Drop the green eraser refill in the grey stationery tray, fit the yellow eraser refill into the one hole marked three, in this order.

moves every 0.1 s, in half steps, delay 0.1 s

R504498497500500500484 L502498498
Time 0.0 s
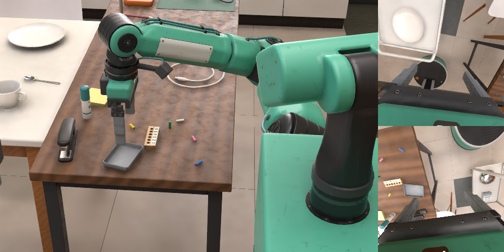C534 R468694528500600499494499400110e547673563 L423669431500600499507501600110e446639344

R507504513500494500500e525460503
R513512534500486500500e560382503
R519520559502476500484e576336492
R526526583502468500500
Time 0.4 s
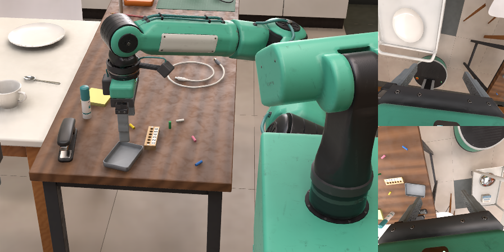C534 R470698535501600500503500400078e557653563 L423669431500600499507501600110e446639344

R528530596500464500484
R529534602500464500500
R529538602500464502484
R529538600500462502500
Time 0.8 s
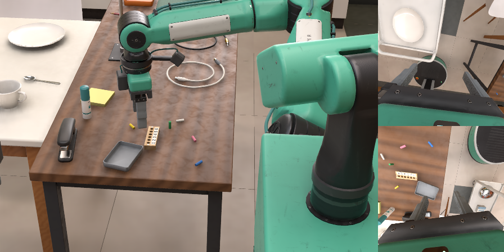C534 R474704554501600499525499403052e565640560 L423669431500600499507501600110e446639344

R529538598502462500500 L503498495
R529540598502462500500
R529542598502464500500
R528544596502464500500
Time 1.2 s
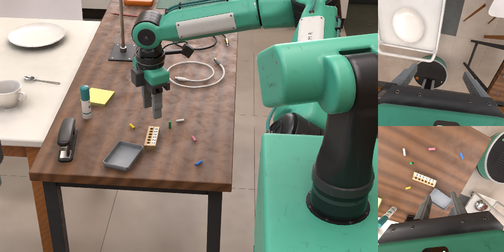C534 R480713575500600499550499413046e569637559 L423669431500600499507501600110e446639343

R528548592502462500500
R525552587502464500500
R522554571500468500500
R515550546500474500500
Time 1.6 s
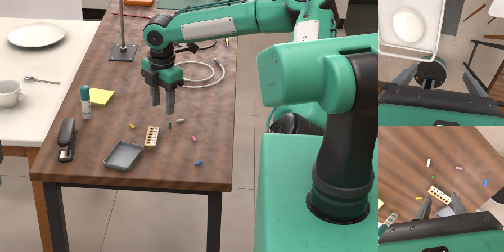C534 R485723595500600500570500429046e568641560 L423669431500600499507501600110e446639343

R508536523502484500500
R503516507 L502498498
R502502500502498500500
hold
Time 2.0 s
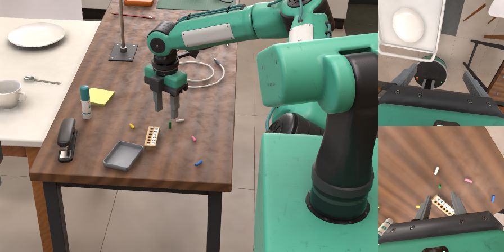C534 R486730600500600500577500436046e566645561 L423669431500600499507501600110e446639343

hold
R507514503500500500478
R510532510
R510540510
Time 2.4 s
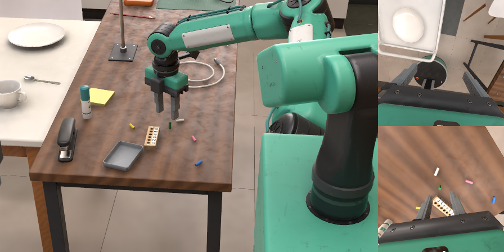C534 R487732600500600500577500436031e565645561 L423669431500600499507501600110e446639344

R510536508
R507528503 L504498497
R504518499
R502508498
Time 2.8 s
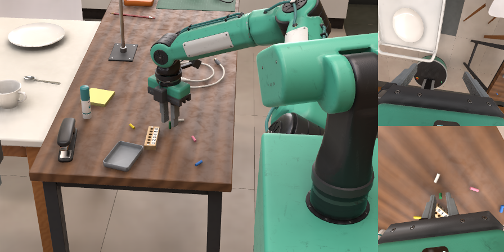C534 R488740602500600500577500436024e564648562 L423669431500600499507501600110e446639344

R502502498
R502500498
hold
R502498500500500500476
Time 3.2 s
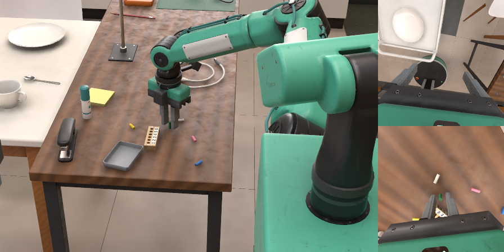C534 R488741602500600500577500436024e563648562 L423669431500600499507501600110e446639343

hold
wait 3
R502496498
hold
hold
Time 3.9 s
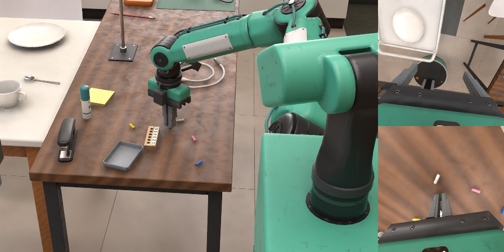C534 R488741602500600500577500436005e563648562 L423669431500600499507501600110e446639343

hold
hold
R503494495
hold
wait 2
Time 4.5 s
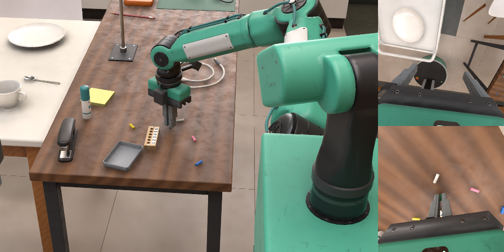C534 R488740602500600500577500436005e564648562 L423669431500600499507501600110e446639343

R494476491500498500500
R484454479500494500500
R472446460500482500500
R459458445500468500500
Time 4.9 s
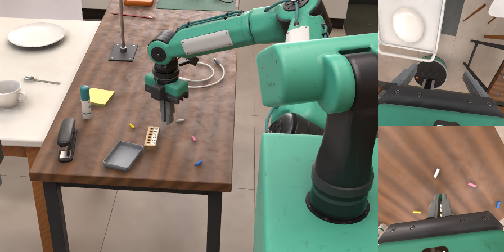C534 R486735599500600500579500439005e564647562 L423669431500600499507501600110e446639343

R452470438500462500500
R449482434498462500500
R449490432498462502500
R449496432500462502500
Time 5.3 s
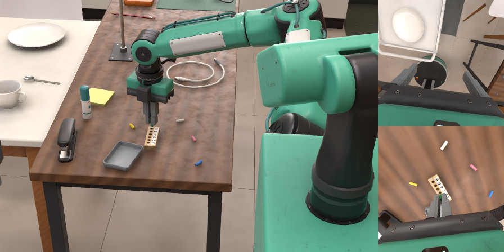C534 R476730586500600500593500462005e563649562 L423669431500600499507501600110e446639344

R449504432500462500500
R451514434500462500500
R456524441500464500500
R464530450500470502500
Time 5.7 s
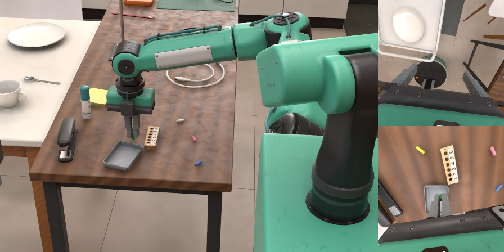C534 R465732573500600500599500489005e557658564 L423669431500600499507501600110e446639344

R475532464500482502500
R488530480
R496518491
hold
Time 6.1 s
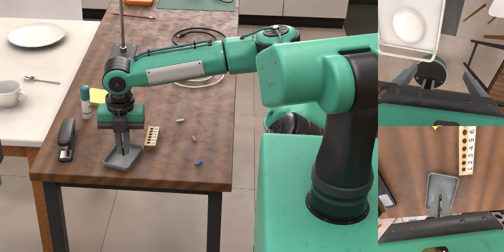C534 R460739567500600500600500501005e552666564 L423669431500600499507501600110e446639344

hold
hold
R502498500500500500523
hold
hold
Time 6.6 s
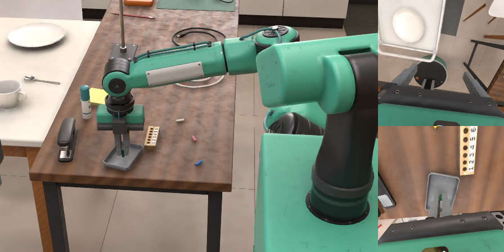C534 R460739567500600500600500500016e552667564 L423669431500600499507501600110e446639343

hold
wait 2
R504476509
R506458523504496501500
R506456533515488505500
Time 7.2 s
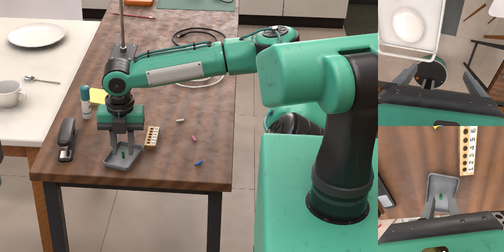C534 R460738567500600500600500501028e552666564 L423669431500600499507501600110e446639344

R507470535526482507500
R507480537530478511500
R505484540532478510500
R506488542532476510500
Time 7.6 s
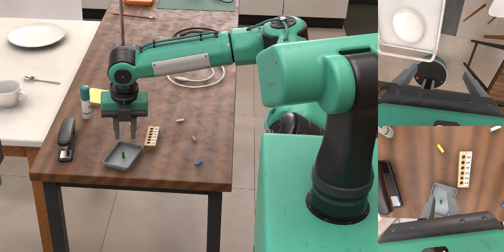C534 R461731575494599515599504512028e556660564 L423669431500600499507501600110e446639344

R507492539530476511500
R507494539530478511500
R507494539530478511500
R507498539532476510500
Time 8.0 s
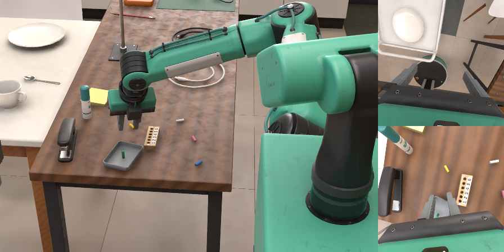C534 R463730584483592535595507529028e561652563 L423669431500600499507501600110e446639344

R507500539532476510500
R507504537530478511500
R507506537530478511500
R508510533530478511500
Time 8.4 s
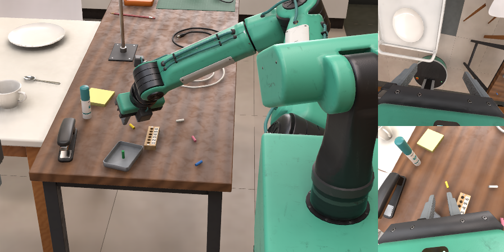C534 R464731593470580551589504546028e563645561 L423669431500600499507501600110e446639344

R507514525529480511500
R505510513518488507500
hold
hold
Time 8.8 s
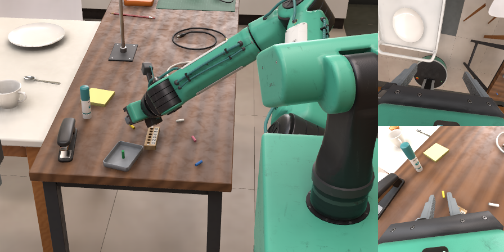C534 R465734599458568560582500557028e564644561 L423669431500600499507501600110e446639344

R502498498
hold
hold
R500510508500500500490
R497522517502502500500
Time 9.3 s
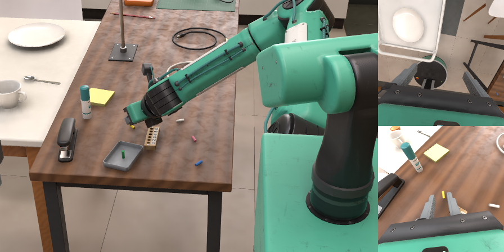C534 R465734600458567561582500557028e564644561 L423669431500600499507501600110e446639344

R495528517
R496526513500502502500
R499520506
R502512502
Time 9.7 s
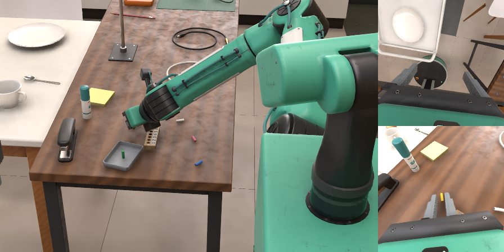C534 R464739603458567561583500556018e562649562 L423669431500600499507501600110e446639344

R502506498
R502502498
hold
hold
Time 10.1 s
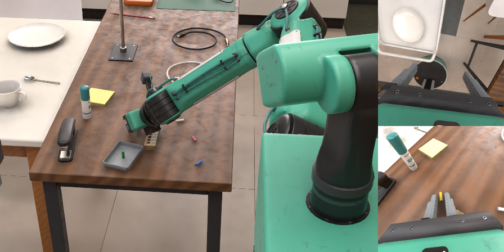C534 R464742603458567561583500556018e561650563 L423669431500600499507501600110e446639343

R502498500500500500491
hold
hold
R502498498
R502498498500500500491
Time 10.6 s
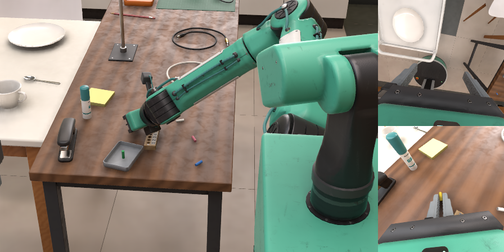C534 R464742604458567561583500556009e561650563 L423669431500600499507501600110e446639344

hold
hold
hold
R502486498489506498500
R504476497477512496500
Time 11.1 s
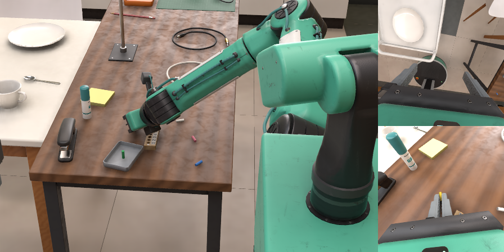C534 R464742604458567561583500556005e561650563 L423669431500600499507501600110e446639344

R505470495471516497500
R506474491467516498500
R508476490465518496500e504498499
R510480490462518495500e506506501
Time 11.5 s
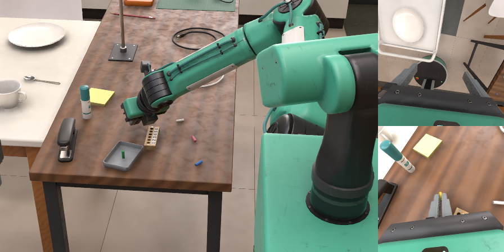C534 R464737602465579551588509547005e562647562 L423669431500600499507501600110e446639344

R510482486463518497500e504508501
R512484486465516496500e498504500
R512484486465516496500e496506501
R513486485464518495500e496514503
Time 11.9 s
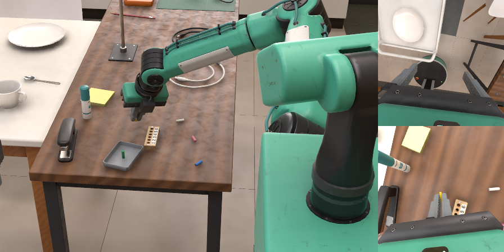C534 R466734600473592530594518531005e564646562 L423669431500600499507501600110e446639344

R513488485465518496500
R513490485465518496500
R513492485465518496500
R513492483464518495500
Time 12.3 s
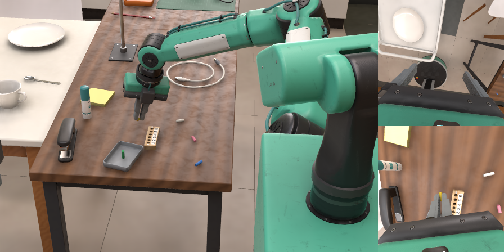C534 R468732597477597511597521515005e563648562 L423669431500600499507501600110e446639344

R515494485465516496500
R515494485465516496500
R515496485465518496500
R515498485462518495500
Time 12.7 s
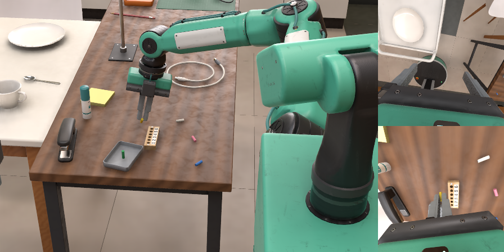C534 R471731594479597488598521498005e562651562 L423669431500600499507501600110e446639343

R515498485463518497500
R513500483465516496500
R515500485465516496500
R515502485465518496500
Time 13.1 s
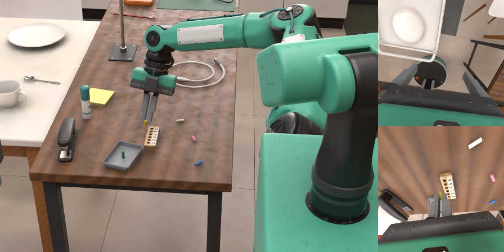C534 R473731592479591465597515481005e560654563 L423669431500600499507501600110e446639343

R515506485465518496500
R513508485465516496500
R512512488469514496500
R510514490475512497500
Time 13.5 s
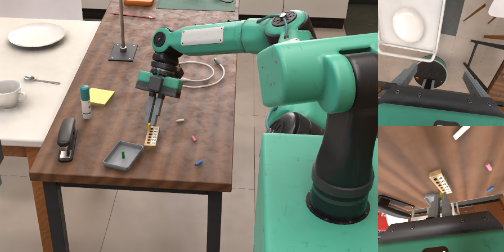C534 R476732589475580445594506466005e558658564 L423669431500600499507501600110e446639343

R507508495486508499500
R504502497
hold
hold
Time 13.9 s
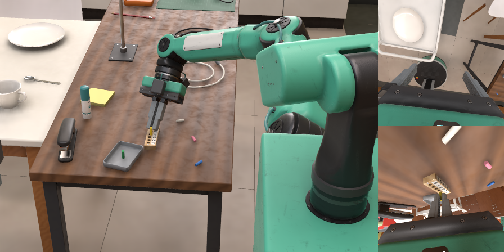C534 R477734588473573438592500461005e556661564 L423669431500600499507501600110e446639343

R497500494496500499500
R493504493493500497500
hold
R500502498498500500500
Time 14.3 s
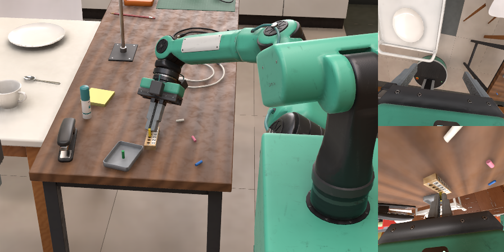C534 R475735588474572435592498461005e555663564 L423669431500600499507501600110e446639343

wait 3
R502498498
hold
R502500498
hold
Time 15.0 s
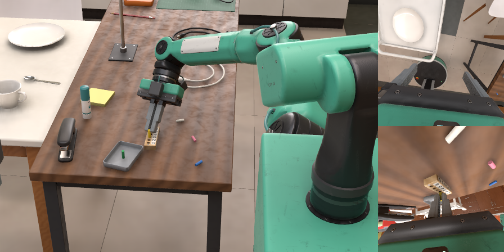C534 R475736588474571435592498461005e554664564 L423669431500600499507501600110e446639343

R502502498
R502504498
R502506498
R502510498
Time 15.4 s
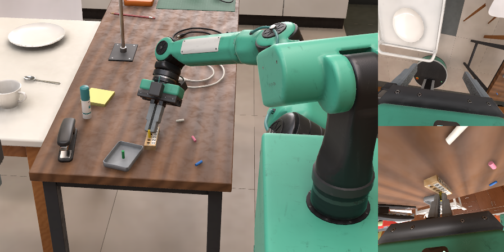C534 R475736588473571435592498461005e554665564 L423669430500600499507501600110e446639343

R502512498
hold
R502500498
hold
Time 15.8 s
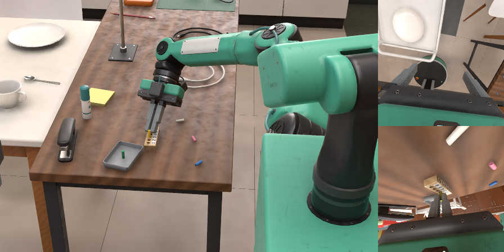C534 R475736588473570434592499461005e554666564 L423669430500600499507501600110e446639344

hold
hold
hold
R502500498500500500500
R502498498
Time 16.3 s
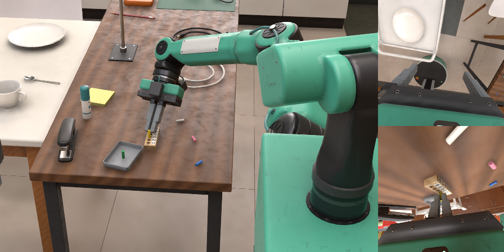C534 R475736588473571435592498461005e554665564 L423669431500600499507501600110e446639344

R502494498502500500500
R502490498
R502490498
R502492498
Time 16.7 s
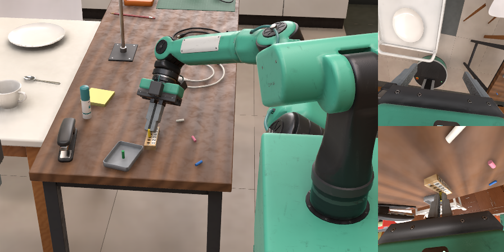C534 R475735588474571435592498461005e554664564 L423669431500600499507501600110e446639343

hold
hold
hold
R501500496502500500500
R501500496504500499500
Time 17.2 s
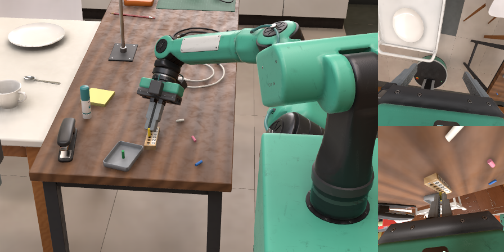C534 R475735588474571435592498461005e554664564 L423669431500600499507501600110e446639343

R501500496
R504500497
hold
hold
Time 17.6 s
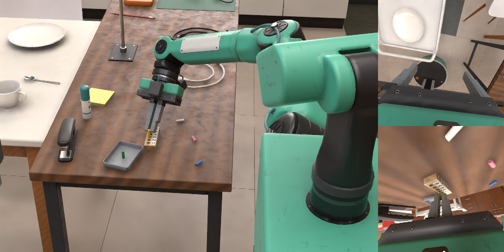C534 R475735588474573436592498461005e555664564 L423669431500600499507501600110e446639343

R502498498
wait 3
R502498500
R502500500
R502502500
R502504498
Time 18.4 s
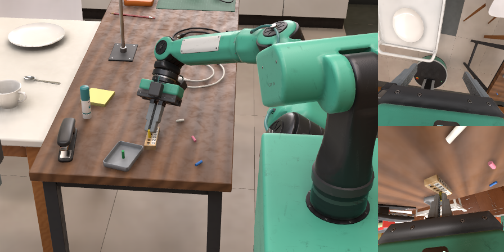C534 R475736588474572436592499461005e555664564 L423669431500600499507501600110e446639343

R502506498
R502510498
R502512498
R502498500500500500500
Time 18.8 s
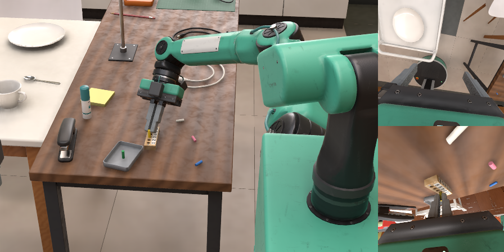C534 R475736588473572436592499461005e554665564 L423669430500600499507501600110e446639344

R502500498502500498500
hold
hold
hold
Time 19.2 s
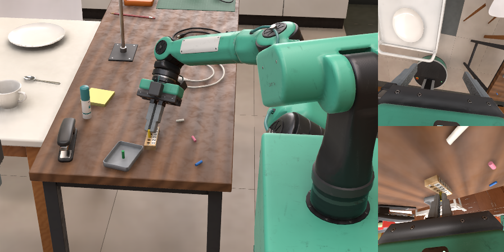C534 R475736588474572436592498461005e554665564 L423669431500600499507501600110e446639344

hold
R501498496
R501494496502500500500
R501490496
R502488498
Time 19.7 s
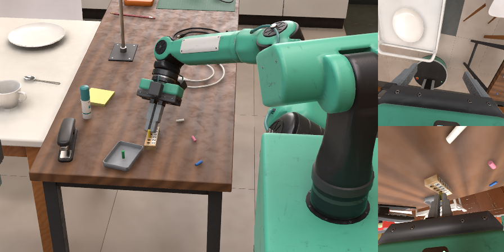C534 R475735588474573436592498461005e555664564 L423669431500600499507501600110e446639343

hold
hold
hold
R503498495
R503500495
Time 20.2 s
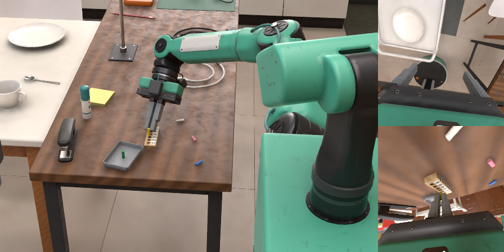C534 R475735588474573436592498461005e555664564 L423669431500600499507501600110e446639343

R504502497
R502502498
hold
hold
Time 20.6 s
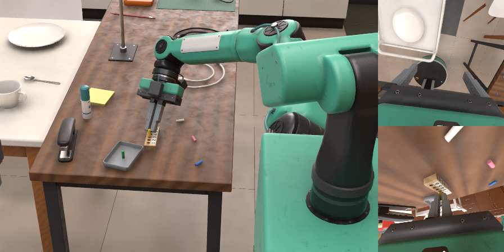C534 R475735588474573436592498461005e555664564 L423669431500600499507501600110e446639343

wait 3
R502500498
R502502498
R504504497
R504504497
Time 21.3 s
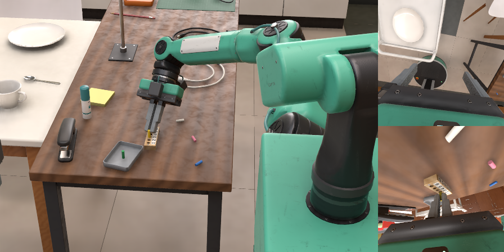C534 R475736588474573436592498461005e555664564 L423669431500600499507501600110e446639343

R504508497500500500500
R504510497
R504512497
hold
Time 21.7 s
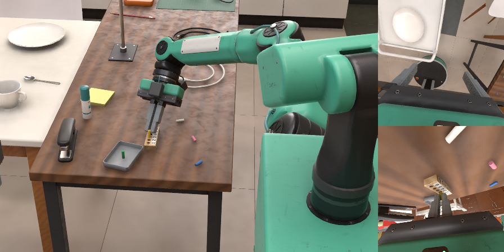C534 R475736588473572436592499461005e554664564 L423669430500600499507501600110e446639343

R502498500502500500500
hold
R502500498
hold
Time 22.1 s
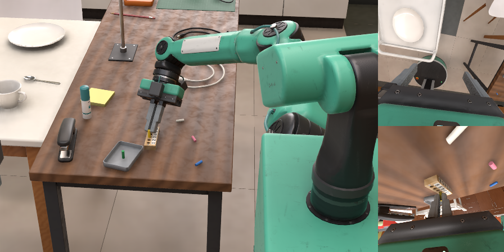C534 R475736588473572436592499461005e555664564 L423670431500600499507501600110e446639344

hold
R504500497500500498500
R504498497
R504494497
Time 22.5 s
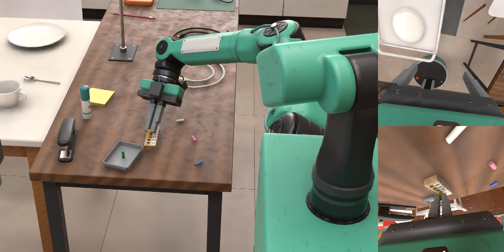C534 R475736588473572436592499460005e555664564 L423669431500600499507501600110e446639343

R502490498502500500500
R502488498
hold
hold
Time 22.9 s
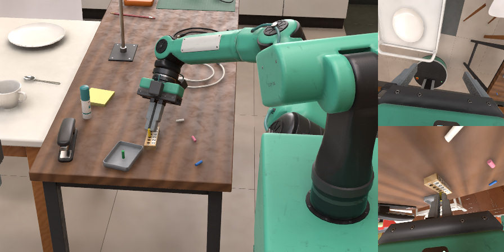C534 R475735588474573436592499460005e555663564 L423669431500600499507501600110e446639343

hold
R502500498
R499500496500500498500
R501502496
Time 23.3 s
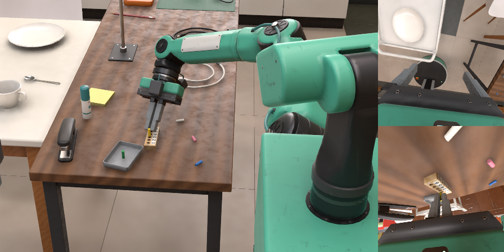C534 R475735588474572436592499460005e555663564 L423669431500600499507501600110e446639343

hold
hold
R502498498
hold
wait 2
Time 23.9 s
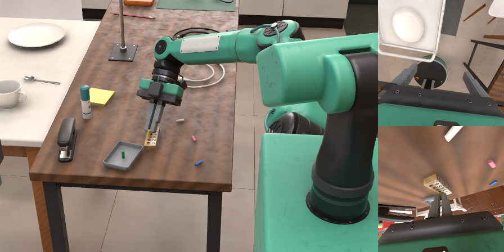C534 R475735588474573436592498460005e555664564 L423669431500600499507501600110e446639343

R502498500
R502498502
R502500500
hold
R504502497
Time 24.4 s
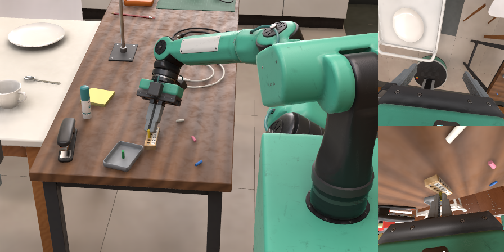C534 R475736588474572436592498460005e554664564 L423669431500600499507501600110e446639343

R504506497
R504510497
R504512497
R502498500500500500500
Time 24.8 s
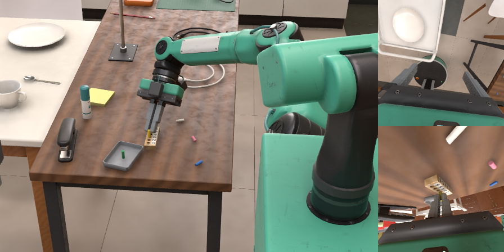C534 R475736588473572436592499460005e554665564 L423669430500600499507501600110e446639343

R502498498
hold
hold
hold
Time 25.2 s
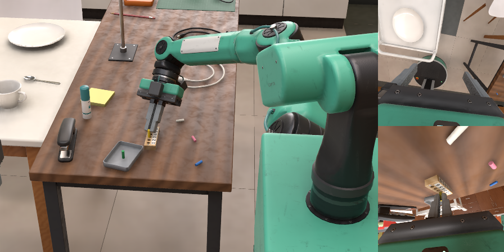C534 R475736588473572436592498460005e554665564 L423669431500600499507501600110e446639344

hold
hold
R504494497502498500500
R504492497
R502490498
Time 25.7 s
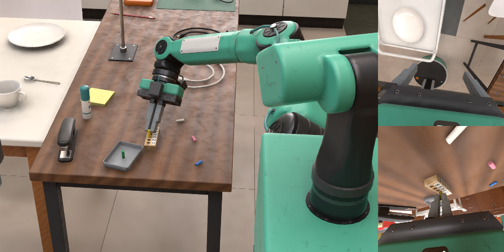C534 R475735588474572436592498461005e554664564 L423669431500600499507501600110e446639343

R502492498
hold
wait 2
R502498498
R502502498
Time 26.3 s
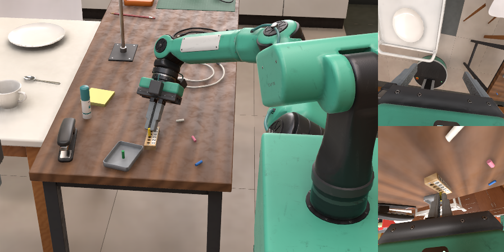C534 R475735588474573436592498461005e555664564 L423669431500600499507501600110e446639343

R504504499
R504504499
R504502497
R502504498
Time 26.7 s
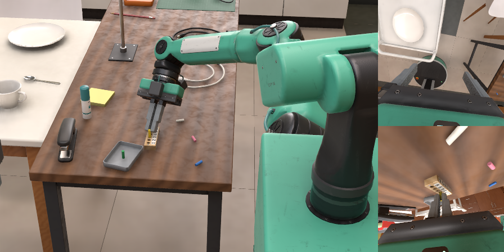C534 R475736588474572436592498461005e554664564 L423669431500600499507501600110e446639343

R502504498
R502506498
hold
R502500498
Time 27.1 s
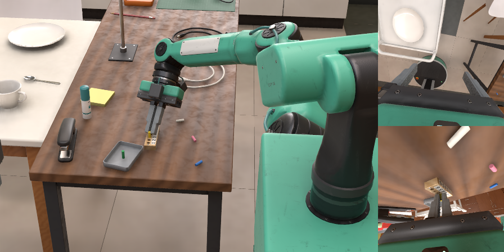C534 R475737588474573436592498461005e554665564 L423669431500600499507501600110e446639343

hold
hold
R502498498500500500523
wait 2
R491500504
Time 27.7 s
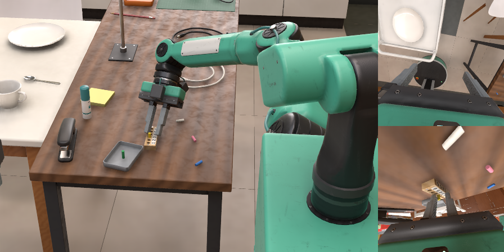C534 R477737587475572436592497461027e554665564 L424669430500600499507501600110e446639344

R498490500 L498500500
R502466502 L504498497
R506440509
R512420518
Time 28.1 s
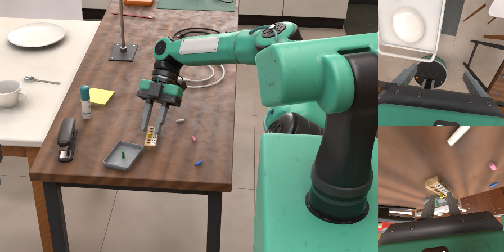C534 R475735588475572436592498461028e554664564 L423669431500600499507501600110e446639343

R512420522
R510432521 L502498498
R507454513
hold
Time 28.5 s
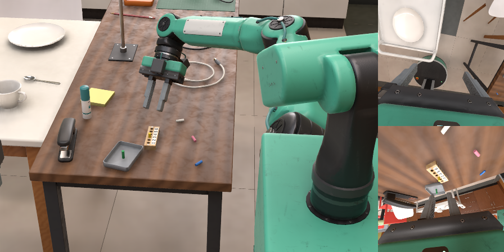C534 R477720593474573436592498461028e556660564 L423669431500600499507501600110e446639343

L502498498
hold
R504496497
R504496497500502500500
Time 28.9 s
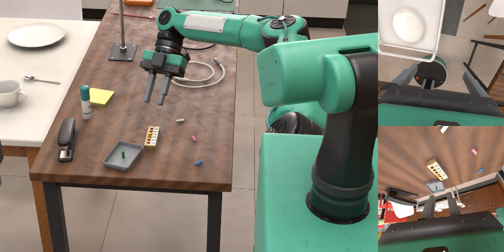C534 R478718594474572436592498461028e556660564 L423669431500600499507501600110e446639343

hold
R502498498500500500500
hold
hold
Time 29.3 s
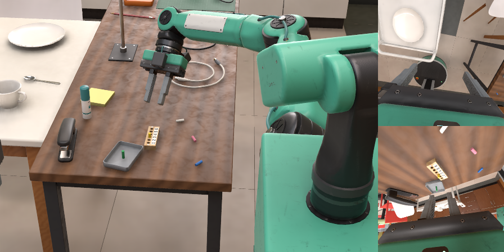C534 R478717594474572436592498461028e557660564 L423669431500600499507501600110e446639343

hold
hold
hold
hold
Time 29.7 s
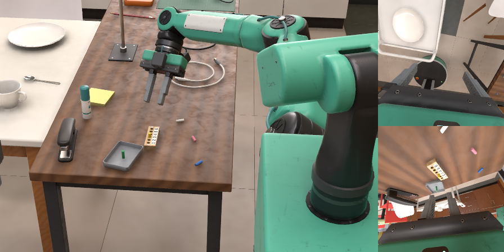C534 R478717594474572436592498461028e556660564 L423669431500600499507501600110e446639343

hold
hold
hold
hold
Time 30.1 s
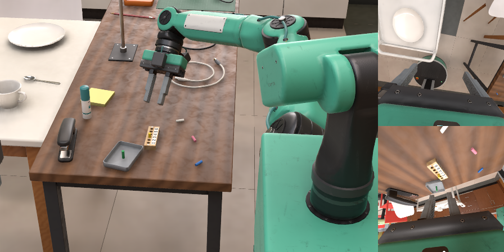C534 R478717594474572436592498461028e556660564 L423669431500600499507501600110e446639343

done
